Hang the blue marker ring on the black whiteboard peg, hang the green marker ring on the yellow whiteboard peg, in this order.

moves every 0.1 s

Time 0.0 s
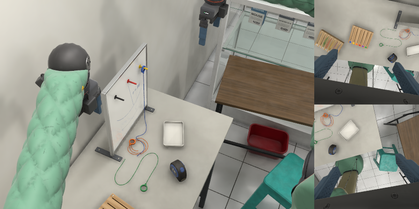C548 R547679493500600500548500588110e667665499 L456679389500600500548500588110e462642264

R501498498500500500497 L501499498
R498501497501500502500e494503503
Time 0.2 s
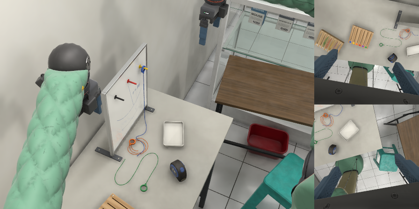C548 R547679493500600500548500588107e667665499 L456679389500600500548500588110e462642264

R493506497503500505493e494512507
R487513497505499509500e493522511
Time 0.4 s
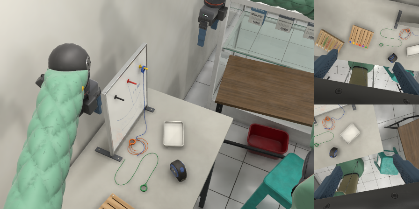C548 R545681492495600503548500588100e666668501 L456679389500600500548500588110e462642264

R482517496507499513493e495529513
R479520495508500515500e498527511
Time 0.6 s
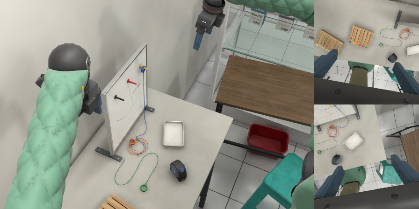C548 R540686492485598508547500588093e666674503 L456679389500600500548500588110e462642264

R477522495508500516493
R477522494508499517500
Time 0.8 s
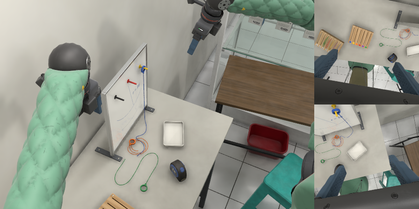C548 R535691491473595514547500588086e667679505 L456679389500600500548500588110e462642264

R477522494509499518492e502526507
R477521494509499517500e501525507
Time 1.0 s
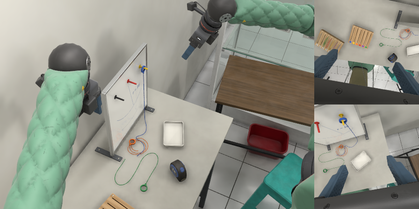C548 R531695490464591519547500588078e668684506 L456679389500600500548500588110e462642264

R476522495509499517493e502520505
R476521495509499517500e503518504
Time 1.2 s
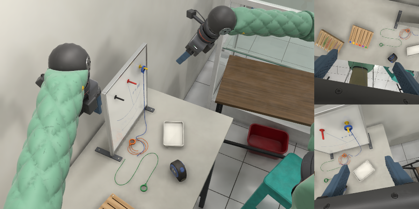C548 R525701489450583526546500589071e669689507 L456679389500600500548500588110e462642264

R477521495509499517493e503516503
R477520494509499518500e501513502
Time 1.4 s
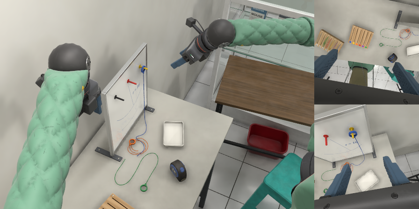C548 R520706489440574531546500589064e670692508 L456679389500600500548500588110e462642264

R477519494509499518493
R478518496508499517500
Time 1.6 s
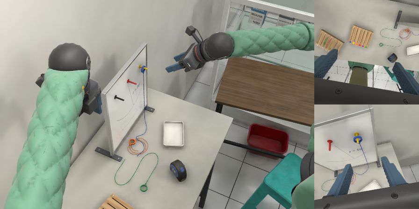C548 R516709488433566534545500589057e670695508 L456679389500600500548500588110e462642264

R477518498509499517493
R476515501509499517500
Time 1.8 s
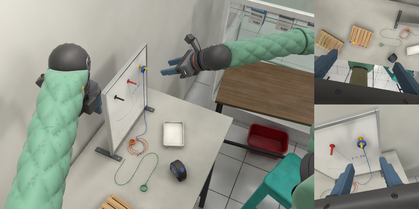C548 R509714488424552538544500590050e670698509 L456679389500600500548500588110e462642264

R476512504508499516500
R481508504506499513500
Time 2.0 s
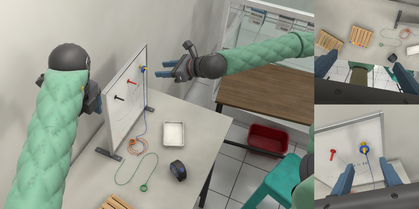C548 R504717489418541540544500590050e668700509 L456679389500600500548500588110e462642264

R486504503505499509500
R492500502503500506500
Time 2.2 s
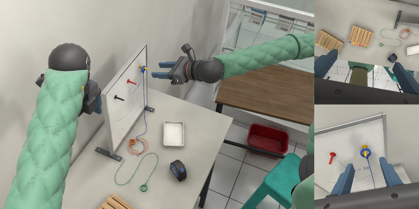C548 R501718490416536540543500590050e667701510 L456679389500600500548500588110e462642264

R497499500502500503497
hold
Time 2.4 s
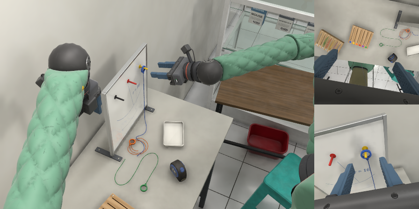C548 R501718490415534541543500590047e667701510 L456679389500600500548500588110e462642264

hold
hold
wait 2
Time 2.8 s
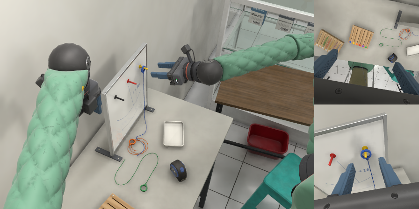C548 R501718490415534541543500590047e666701510 L456679389500600500548500588110e462642264

R501498498
R501497497
R501496497
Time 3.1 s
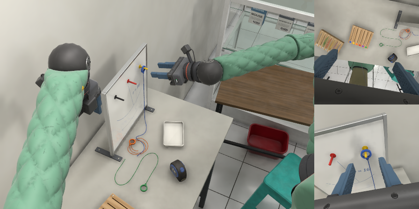C548 R501718490415534541543500590047e667701510 L456679389500600500548500588110e462642264

hold
hold
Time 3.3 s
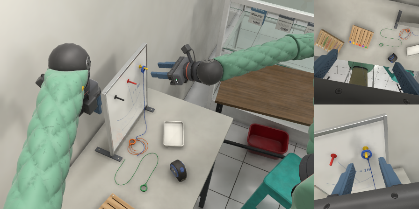C548 R501717490415534541543500590047e666701510 L456679389500600500548500588110e462642264

hold
R495500501
R488502504e486490503
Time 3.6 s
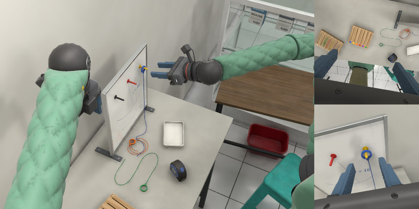C548 R501718490415534541543500590047e666701510 L456679389500600500548500588110e462642264

R484505506
R482505507
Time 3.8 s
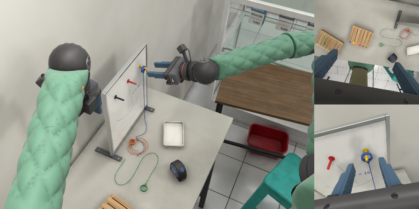C548 R497719492415534541543500590047e662698511 L456679389500600500548500588110e462642264

R484505507
R486503506
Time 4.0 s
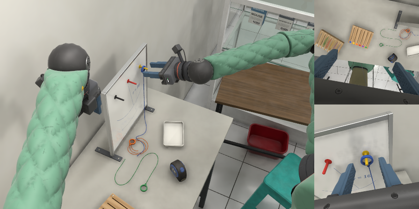C548 R493721494415534541543500590047e659697511 L456679389500600500548500588110e462642264

R489503504 L501498498
R491502503
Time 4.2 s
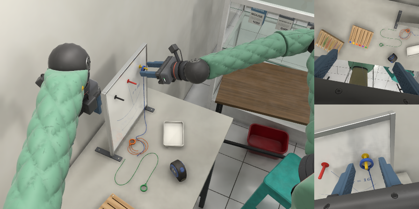C548 R490722495415534541543500590047e657697512 L456679389500600500548500588110e462642264

R495500501
hold
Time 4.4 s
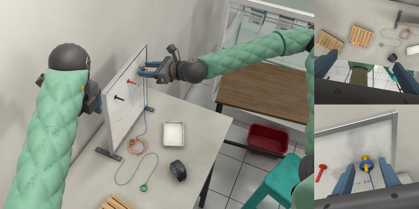C548 R489722496415534541543500590047e655696512 L456679389500600500548500588110e462642264

hold
R501498499500500500460
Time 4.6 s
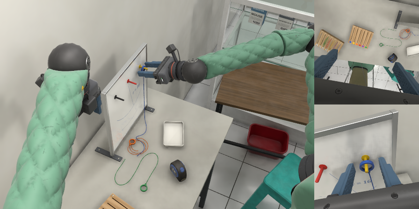C548 R489722496415534541543500590047e655696512 L456679389500600500548500588110e462642264

R500498499500500500460
R500498499500500500460
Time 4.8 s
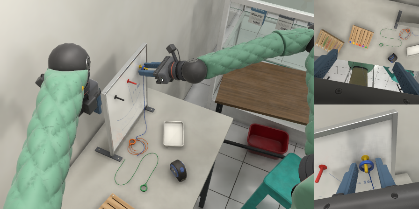C548 R489722496415534541543500590027e655696512 L456679389500600500548500588110e462642264

R501499498500500500473
hold
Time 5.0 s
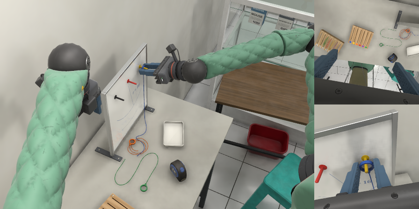C548 R489722496415534541543500590027e655696512 L456679389500600500548500588110e462642264

hold
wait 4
R507495496
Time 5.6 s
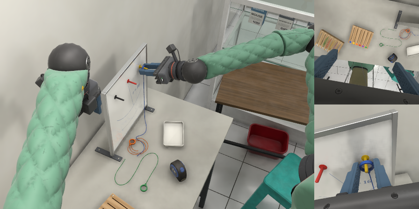C548 R489722496415534541543500590027e655696512 L456679389500600500548500588110e462642264

R514493492
R523493485e514505498
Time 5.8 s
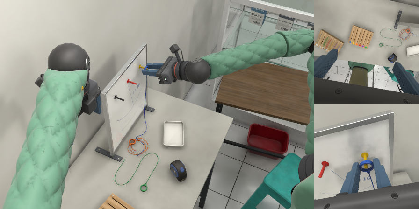C548 R493721494415534541543500590027e658698512 L456679389500600500548500588110e462642264

R526495478e513503497
R514497468
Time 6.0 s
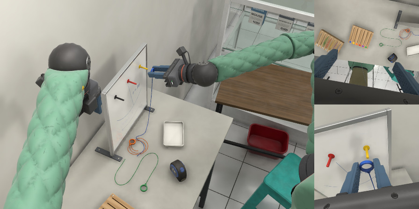C548 R497721491415534541543500590027e663699511 L456679389500600500548500588110e462642264

R497498458
R483499452
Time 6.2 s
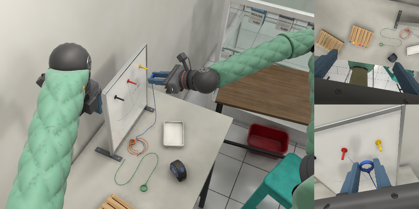C548 R496720480415534541543500590027e658696511 L456678389500600500548500588110e462642264

R477500451e447471503
R477499451e443470500
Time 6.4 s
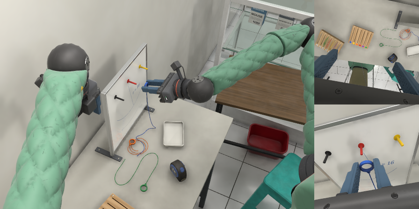C548 R491721469415534541543500590027e647690512 L455679389500600500548500588110e462642264

R479498453e443472497
R479498457
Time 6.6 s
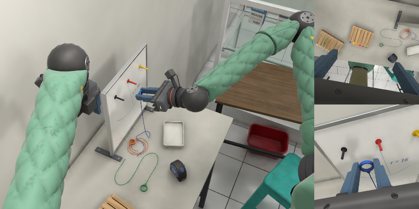C548 R487721462415534541543500590027e636683511 L455679389500600500548500588110e462642264

R478498463
R479498476
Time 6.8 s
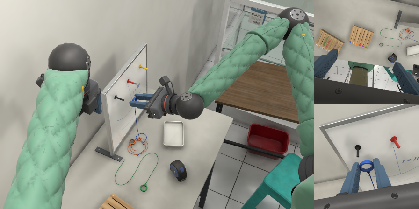C548 R481721452415534541543500590027e625679510 L456679389500600500548500588110e462642264

R482499489
R490499497
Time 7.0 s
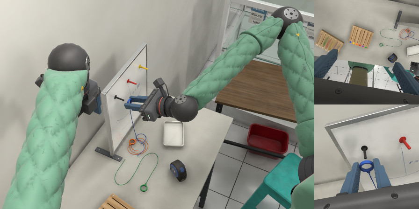C548 R478721451415534541543500590027e619678509 L456679389500600500548500588110e462642264

hold
hold
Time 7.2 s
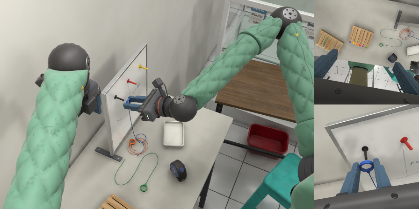C548 R477721451415534541543500590027e618678509 L456679389500600500548500588110e462642264

hold
hold
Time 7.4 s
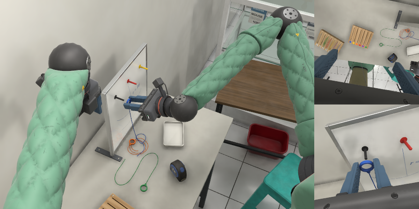C548 R478721451415534541543500590027e618678509 L456678389500600500548500588110e462642264

R500498498
hold
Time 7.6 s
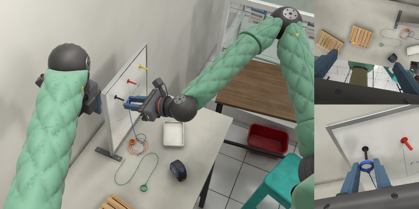C548 R477721451415534541543500590027e618678509 L456679389500600500548500588110e462642264

hold
hold
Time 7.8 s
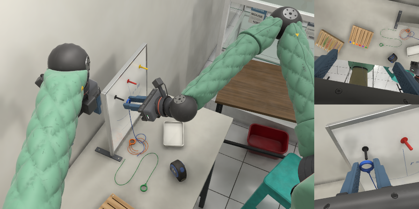C548 R477721451415534541543500590027e618678509 L456679389500600500548500588110e462642264

hold
hold
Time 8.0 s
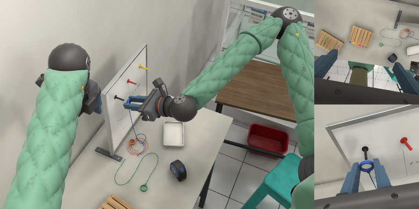C548 R478721451415534541543500590027e618678509 L456679389500600500548500588110e462642264

hold
hold
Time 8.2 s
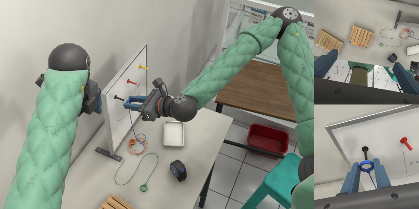C548 R478721451415534541543500590027e618678509 L456679389500600500548500588110e462642264

hold
R499498499
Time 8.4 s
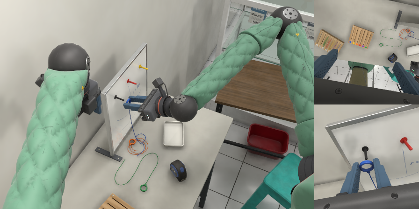C548 R477721451415534541543500590027e618678509 L456679389500600500548500588110e462642264

R494498502
R489498505e490498498
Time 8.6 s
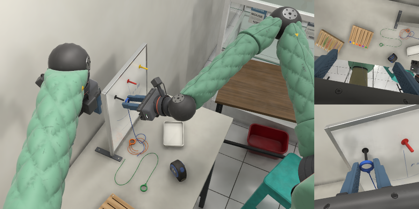C548 R476721452415534541543500590027e618678509 L456679389500600500548500588110e462642264

R486498507
R486499506
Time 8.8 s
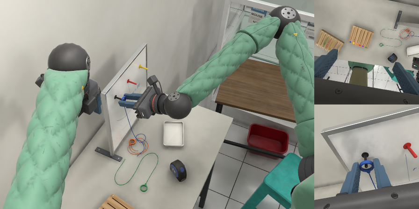C548 R472721454415534541543500590027e616677508 L456679389500600500548500588110e462642264

R488501504
R490502503
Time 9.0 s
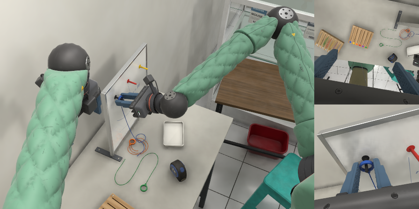C548 R470721455415534541543500590027e614677508 L456679389500600500548500588110e462642264

R495501501
hold
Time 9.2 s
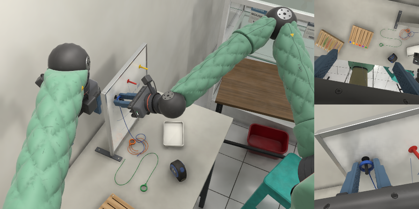C548 R469722455415534541543500590027e613677508 L456679389500600500548500588110e462642264

hold
hold
hold
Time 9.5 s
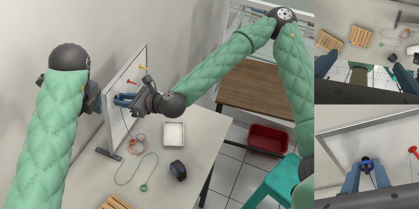C548 R469722455415534541543500590027e613677508 L456679389500600500548500588110e462642264

R501498498500500500521
hold
hold
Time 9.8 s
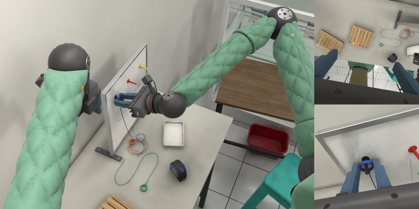C548 R469722455415534540543500590027e613677508 L456679389500600500548500588110e462642264

hold
hold
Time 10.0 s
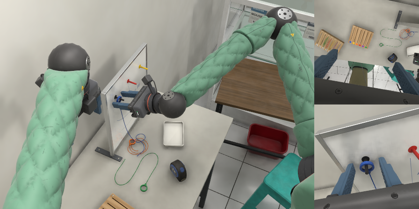C548 R469722455415534540543500590048e614677508 L456679389500600500548500588110e462642264

R500499499
hold
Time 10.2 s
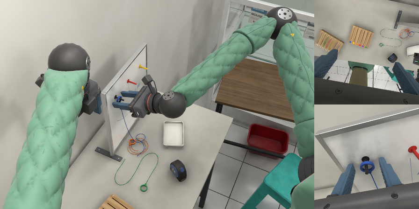C548 R469722455415534541543500590048e614678508 L456679389500600500548500588110e462642264

hold
hold
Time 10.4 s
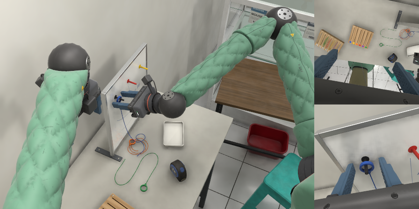C548 R469722455415534541543500590048e613678508 L456679389500600500548500588110e462642264

hold
hold
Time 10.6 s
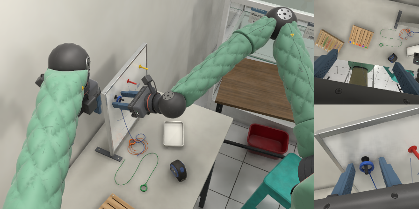C548 R469722455415534541543500590048e613678508 L456679389500600500548500588110e462642264

hold
hold
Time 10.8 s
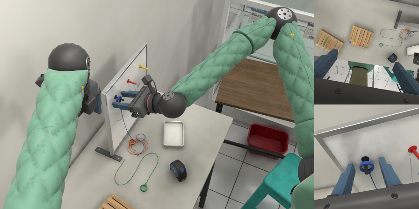C548 R469722455415534541543500590048e613678508 L456679389500600500548500588110e462642264

hold
hold
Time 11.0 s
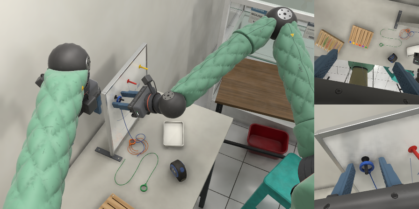C548 R469722455415534541543500590048e613678508 L456679389500600500548500588110e462642264

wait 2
R510498494 L504508500500497500497
R520498489 L508519502500493500491
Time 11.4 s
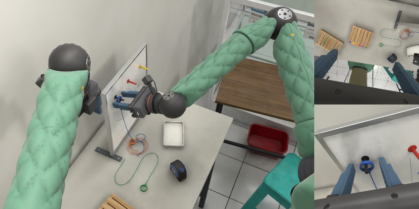C548 R469722455415534541543500590048e614678508 L456679389500600500548500588110e462642264

R532498486e513502502 L513531505500489500500e495506508
R538498487e521503503 L517539506501486500485e495506510
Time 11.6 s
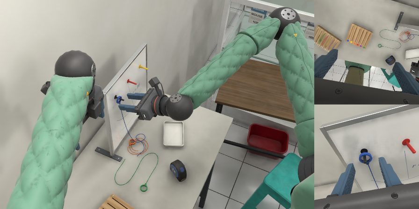C548 R474722453415534541543500590048e618678509 L458685390500600500542500591110e462643265

R543498500e535511506 L519545507501484500500e494508512
R542499516e549520507 L519548508500483500483e493509515
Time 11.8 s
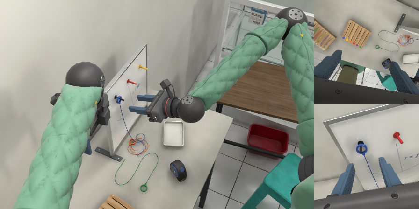C548 R483722451415534540543500590048e626680510 L462694392500600500531500595095e461644266

R538499532e559527506 L519549509500483500500e493509518
R532500541e561532503 L519549509500483500494e494509519
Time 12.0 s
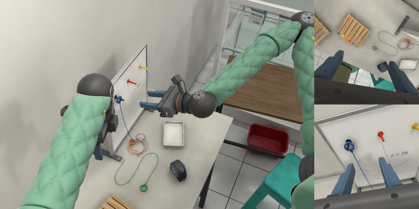C548 R492722456415534541543500590048e640686512 L466705394500600500519500598088e460645269

R529500544e559534500 L519548508501483500500e495508520
R528499544e556535497 L519547507501483500493e495508522
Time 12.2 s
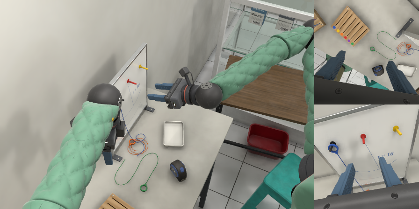C548 R500722469415534540543500590048e654693512 L471719397500600500502500600082e460646272

R529498544e555536493 L518548507500483500500e494509525
R529498544e552537490 L519548507500483500494e494510527
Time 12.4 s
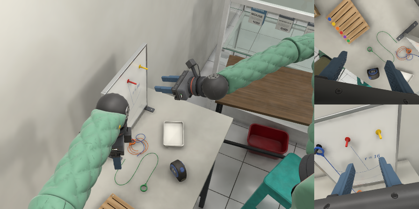C548 R506722478415534540543500590048e667701510 L475729399500600500489500599075e459647277

R529498545e547537488 L519548508501483500500e496509529
R529499544 L518547508501483500493e497509531
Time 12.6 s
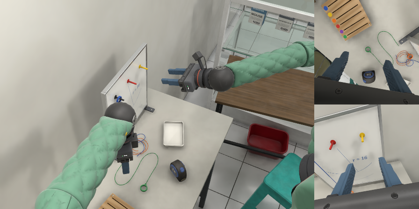C548 R512722488415534540543500590048e678710507 L479740401500600500477500597069e458648282

R529499545 L519549508500483500500e497511534
R529498545 L519549508500483500494e497512536
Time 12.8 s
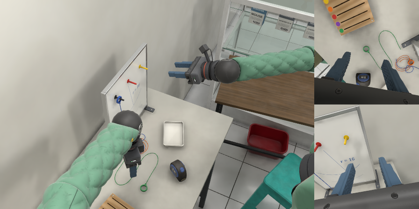C548 R519722499415534540543500590048e688718504 L483751403500600499464500593062e458649288

R529498544 L518547508501483500500e498513536
R528498543 L517547507501483500494e499514536
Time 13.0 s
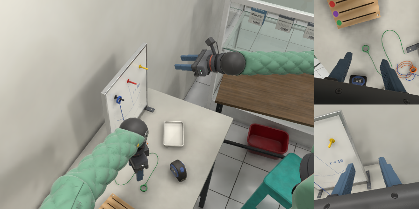C548 R524722506415534540543500590048e695725500 L486759405500600499455500589056e458651295

R527498542 L514547505501484500500e499516536
R525498538 L511542504501485500500e499516533
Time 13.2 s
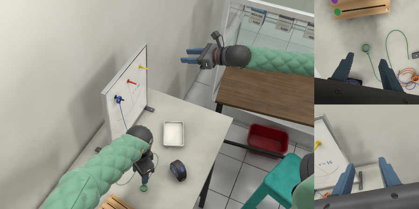C548 R531722519415534540543500590048e701731496 L490773407500600500441500581051e458654302

R520499529 L507533502500489500500e499515526
R514498520 L504523500500492500500e499513519
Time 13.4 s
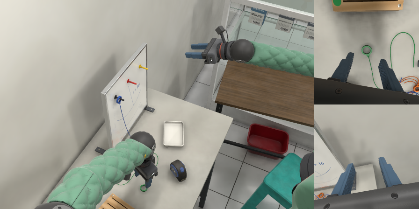C548 R535723524415534540543500590048e704734494 L491779408500600500435500576051e458656307

R507497509 L501510499e499509511
L500502498501499500497e499505506
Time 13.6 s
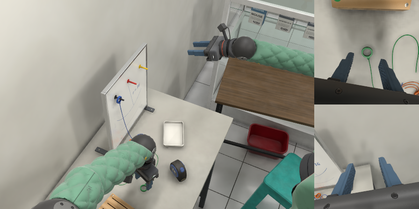C548 R537722529415534540543500590048e705735493 L492784408500600500432500573051e458657309

L500499498
hold
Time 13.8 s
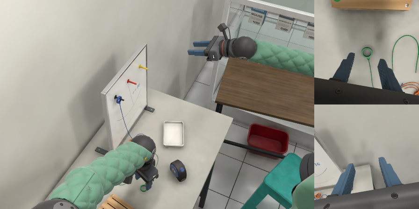C548 R537722528415534541543500590048e705735493 L492784408500600500432500573048e458657309

hold
hold
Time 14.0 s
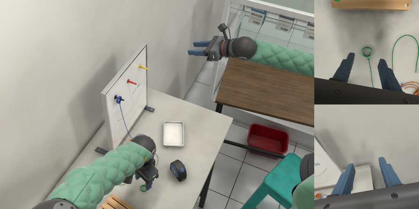C548 R537722528415534541543500590048e705735493 L492784408500600500432500573048e458657309

hold
hold
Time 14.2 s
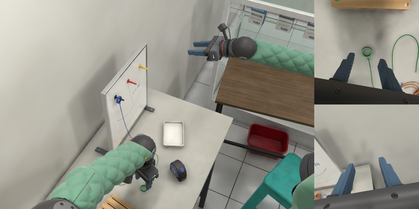C548 R537722529415534541543500590048e705735493 L492784408500600500432500573048e458657309

L500497497
hold
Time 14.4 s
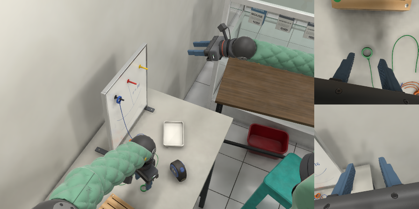C548 R537722529415534541543500590048e705735493 L492783408500600500432500573048e458657309

hold
hold
L501508501
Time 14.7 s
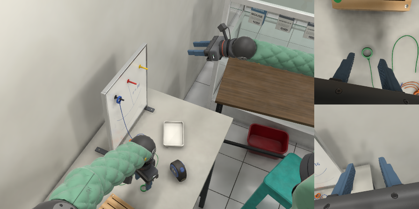C548 R537722529415534541543500590048e705735493 L492783408500600500432500573048e458657308

L501517502500501500500
L501520501
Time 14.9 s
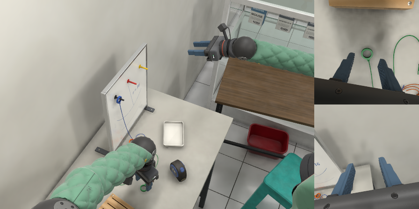C548 R537722529415534541543500590048e705735493 L492787409500600500432500573048e457659311

L501518500
L501515499
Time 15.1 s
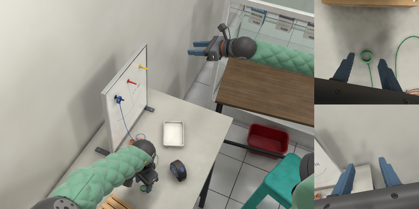C548 R537723529415534541543500590048e705735493 L492792409500600500432500574048e456662312

L501512499
L500507499e500507510
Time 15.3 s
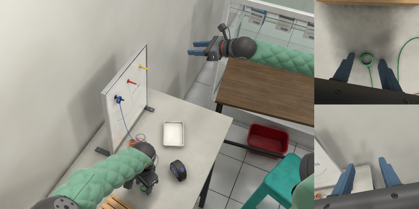C548 R537722529415534541543500590048e705735493 L492795409500600500432500574048e456664314

hold
hold
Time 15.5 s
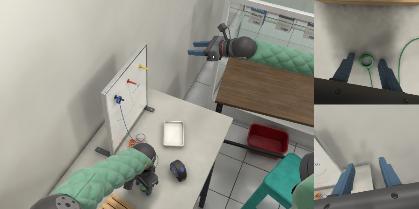C548 R537722529415534541543500590048e705735493 L492795409500600500432500574048e456663315

L501498498500500500460
L501498498500500500460
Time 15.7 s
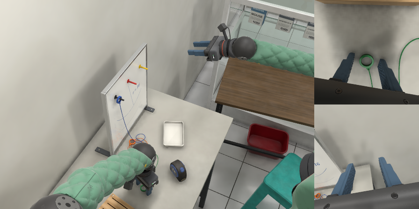C548 R537722529415534541543500590048e705735493 L492795409500600500432500574048e456663315

L500498499500500500460
L500499499500500500471
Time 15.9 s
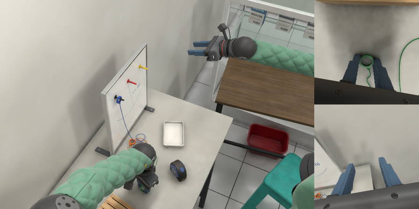C548 R537722529415534541543500590048e705735493 L492795409500600500432500574027e456663315

hold
hold
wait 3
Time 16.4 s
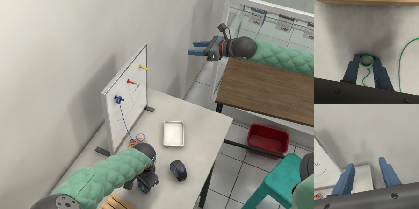C548 R537722529415534541543500590048e705735493 L492795409500600500432500574027e456663315

L500488499
L501477500
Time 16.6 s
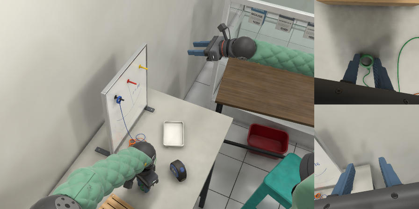C548 R537723529415534541543500590048e705735493 L492792409500600500432500574027e456663314

L501468505499503504500
R501498498 L502465511497506508500e518478517
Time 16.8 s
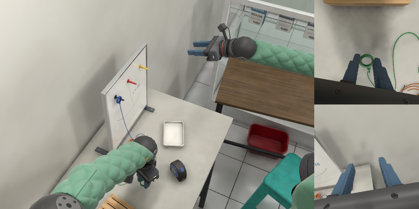C548 R537722528415534541543500590048e705735493 L492785411496600499435498576027e458659313

L503469517496509511500e525476530
L502475521495510513500
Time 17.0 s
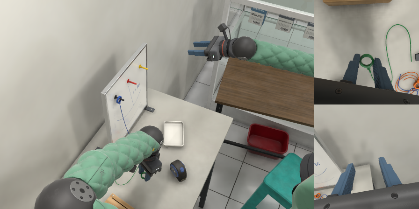C548 R537722528415534541543500590048e705735493 L493781414490599497439496579027e463652318

L502479523494511515500
L502480523495511515500
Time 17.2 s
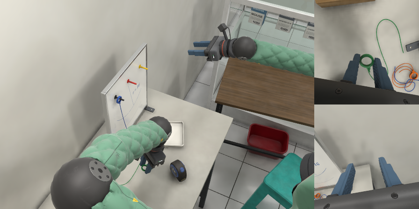C548 R537723529415534541543500590048e705735493 L493775420476597493448494585027e470648326

L502479523495511514500
L502479523495511514500
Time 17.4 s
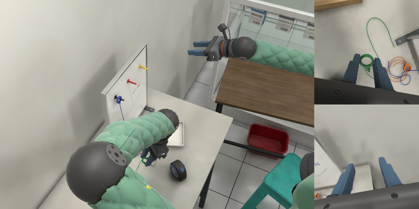C548 R537723529415534541543500590048e705735493 L493771426466594491456492589027e477644333

L502479523495511515500
L502479524495511515500e537489535
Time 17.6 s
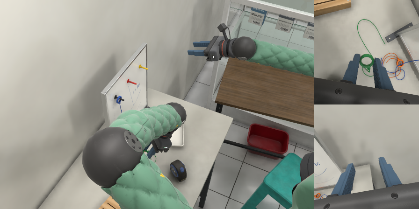C548 R537722528415534541543500590048e705735493 L493767431455589491464491593027e484641339

L503478524495511515500
L503478524495511515500e525501528
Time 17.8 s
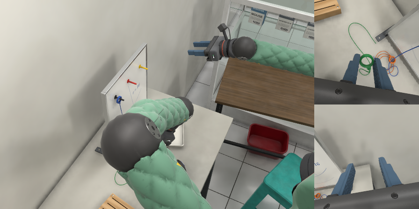C548 R537723529415534541543500590048e705735493 L494762437445583492473492596027e492637345

L503478524495512514500e514509525
L501478524495511514500e509514524
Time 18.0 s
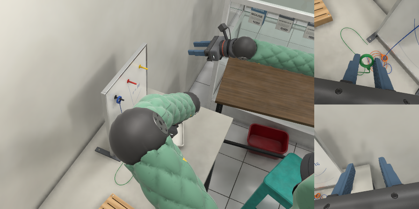C548 R537722529415534541543500590048e705735493 L494758442436577494482494598027e495638349

L502477524495511515500e504518523
L503478525495511515500e501521522
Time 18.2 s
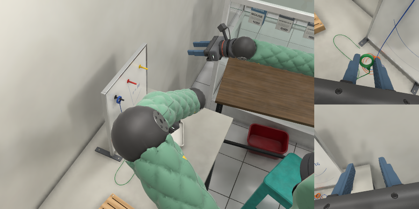C548 R537722529415534541543500590048e705735493 L495753448428569496491496599027e496640353

L504477525495512515500e506517522
L504478525495512515500e508516522
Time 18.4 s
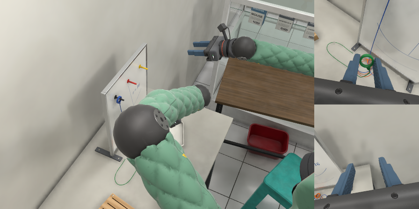C548 R537723529415534541543500590048e705735493 L496749454420561500500500600027e497643356

L504477525495511515500e515510522
L504477525495511515500e515510521
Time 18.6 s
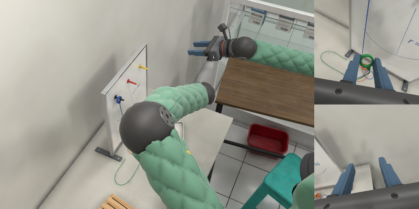C548 R537723529415534541543500590048e705735493 L496744460414552504508504600027e499644360

L505477525495511515500e512512519
L505478525495511515500e515509519
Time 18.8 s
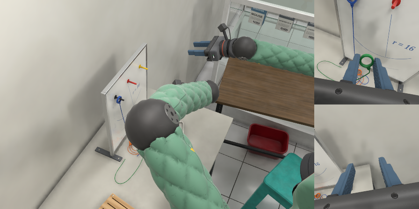C548 R537723529415534541543500590048e705735493 L497739465410542510515510598027e502646363

L504477525495511514500e512510517
L505477526495512514500e509511515
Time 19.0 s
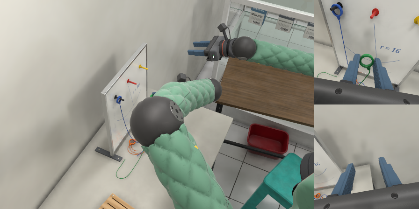C548 R537723529415534541543500590048e705735493 L498735471407534516522516596027e504646365

L505478525495512515500e505515515
L505476526495511515500e506513514
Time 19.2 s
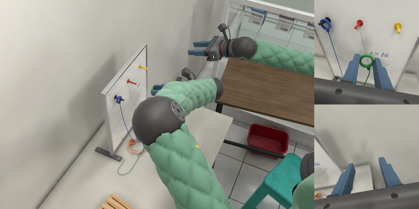C548 R537722529415534541543500590048e705735493 L499730477406524523528523593027e505648367

L505478525495511514500e503514513
L505478525495512515500e498518512
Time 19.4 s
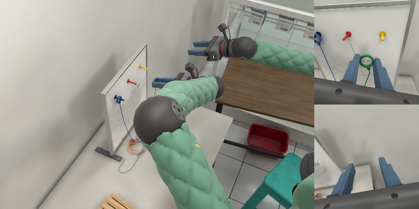C548 R537722529415534541543500590048e705735493 L500725483406515529533530590027e506649369

L501481522496511514500e495517509
L497484519496510513500e501510508
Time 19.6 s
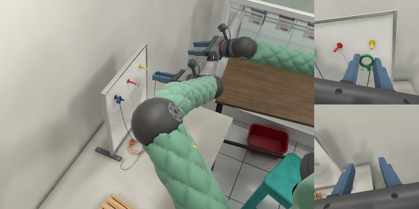C548 R537723529415534541543500590048e705735493 L500722488407507536536536586027e504652369

L494489513497508510500e502507506
L494494508498506507500e498510505
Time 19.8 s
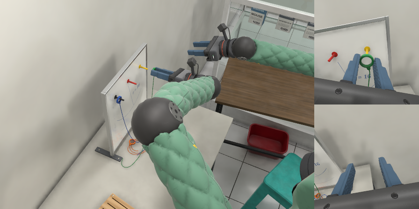C548 R537723529415534541543500590048e705735493 L499720491409501541538541583027e504652370

Le497510505
hold
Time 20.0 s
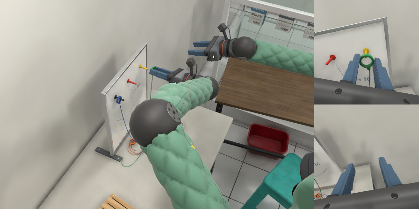C548 R537722529415534541543500590048e705735493 L498720492410500543539542582027e503653369

L501498498500500500500
hold
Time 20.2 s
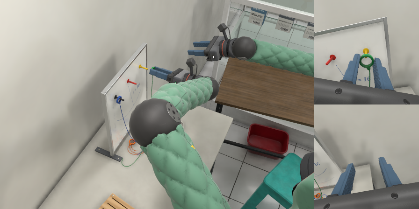C548 R537723529415534541543500590048e705735493 L498720492410500543539542582027e503652369

hold
hold
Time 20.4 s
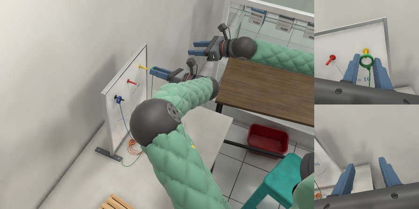C548 R537722529415534541543500590048e705735493 L498720492410500543539542582027e503652369

hold
hold
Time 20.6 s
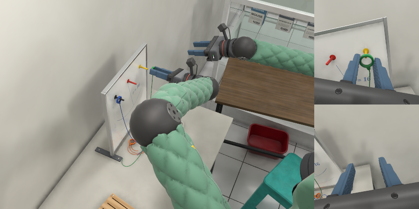C548 R537722529415534541543500590048e705735493 L498720492410500543539542582027e503652369

hold
hold
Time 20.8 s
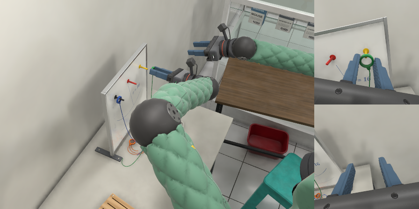C548 R537722529415534541543500590048e705735493 L498720492410500543539542582027e503652369

hold
L493499501
L485500504
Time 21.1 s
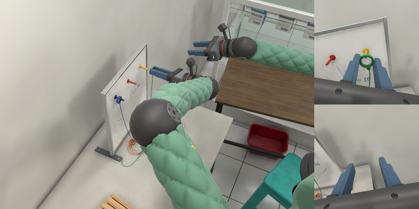C548 R537722529415534541543500590048e705735493 L497720492410500543539542582027e503653369

L483500505
L485500505
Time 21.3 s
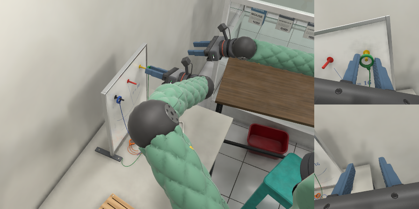C548 R537723529415534541543500590048e705735493 L493721494410500543539542582027e502654369

L487501505
L490502504
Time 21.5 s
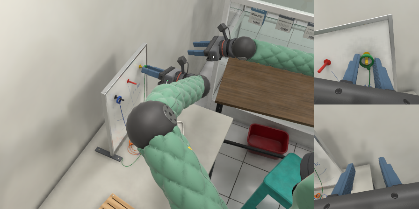C548 R537723529415534541543500590048e705735493 L490721495410500543539542582027e501655369

L496501501
hold
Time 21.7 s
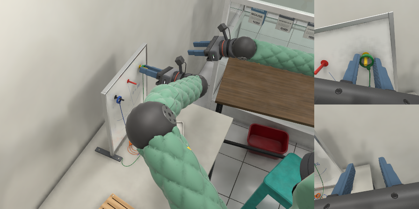C548 R537723529415534541543500590048e705735493 L488722496410500543539542582027e501655370

hold
hold
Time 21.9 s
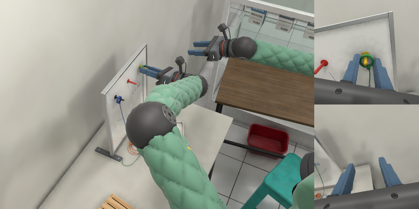C548 R537722529415534541543500590048e705735493 L488722496410500543539542582027e501655370

hold
hold
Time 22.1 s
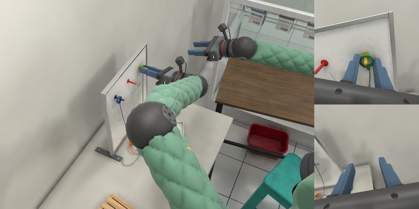C548 R537722529415534541543500590048e705735493 L488722496410500543539542582027e501655370

hold
hold
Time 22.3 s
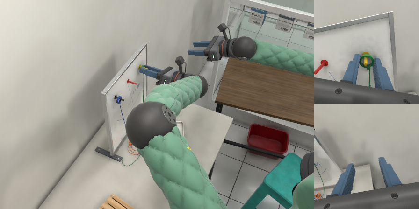C548 R537723529415534541543500590048e705735493 L488722496410500543539542582027e501655370

L500498498500500500521
L502498497
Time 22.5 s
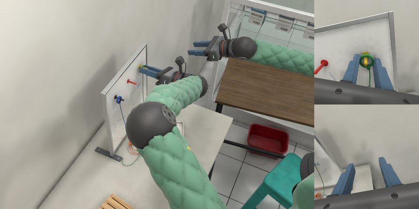C548 R537723529415534541543500590048e705735493 L488722496410500543539542582027e501655370

L510498494
L520498489500500500532e504505506
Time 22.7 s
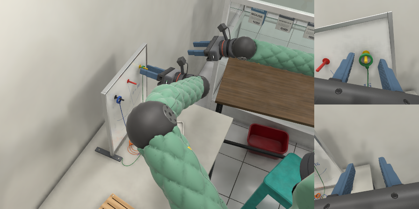C548 R537723529415534541543500590048e705735493 L490722495410500543539542582048e501655370

L532495483
L540492479501500500532
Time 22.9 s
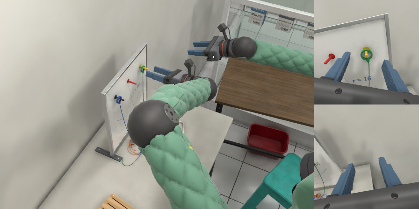C548 R537723529415534541543500590048e705735493 L499721491410500543539542582073e502653369

L545487477
L543486478500500500526
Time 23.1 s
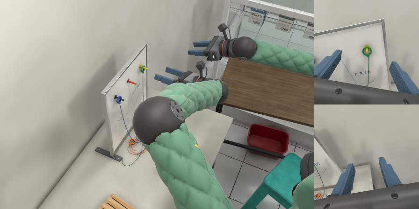C548 R537722529415534541543500590048e705735493 L509718486410500543539542582105e505650369

L533487482
L522491487e507500505
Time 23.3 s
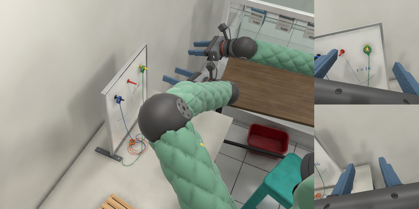C548 R537722528415534541543500590048e705735493 L515716483410500543539542582110e508647369

L510494493
hold
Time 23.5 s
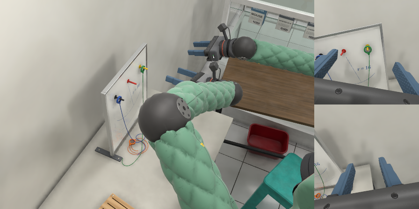C548 R537723529415534541543500590048e705735493 L517716482410500543539542582110e508647368

hold
hold
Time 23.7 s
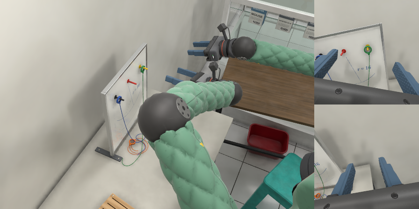C548 R537723529415534541543500590048e705735493 L516716482410500543539542582110e508647368

hold
hold
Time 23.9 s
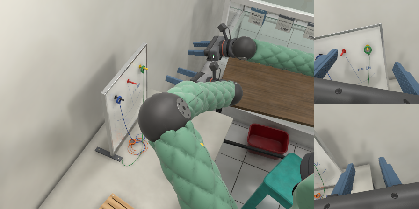C548 R537722529415534541543500590048e705735493 L517716482410500543539542582110e508646368

hold
L501498498
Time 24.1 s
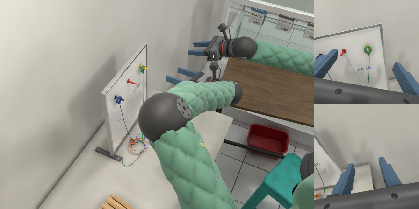C548 R537722529415534541543500590048e705735493 L517715482410500543539542582110e508646368

hold
hold
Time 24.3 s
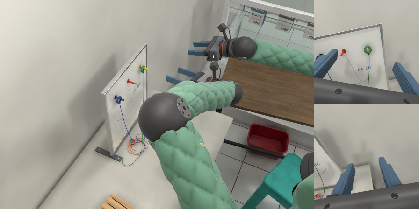C548 R537722529415534541543500590048e705735493 L517715482410500543539542582110e508646368

hold
hold
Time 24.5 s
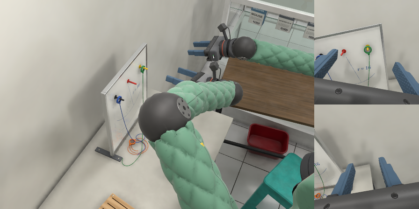C548 R537722529415534541543500590048e705735493 L517715482410500543539542582110e508646368

done
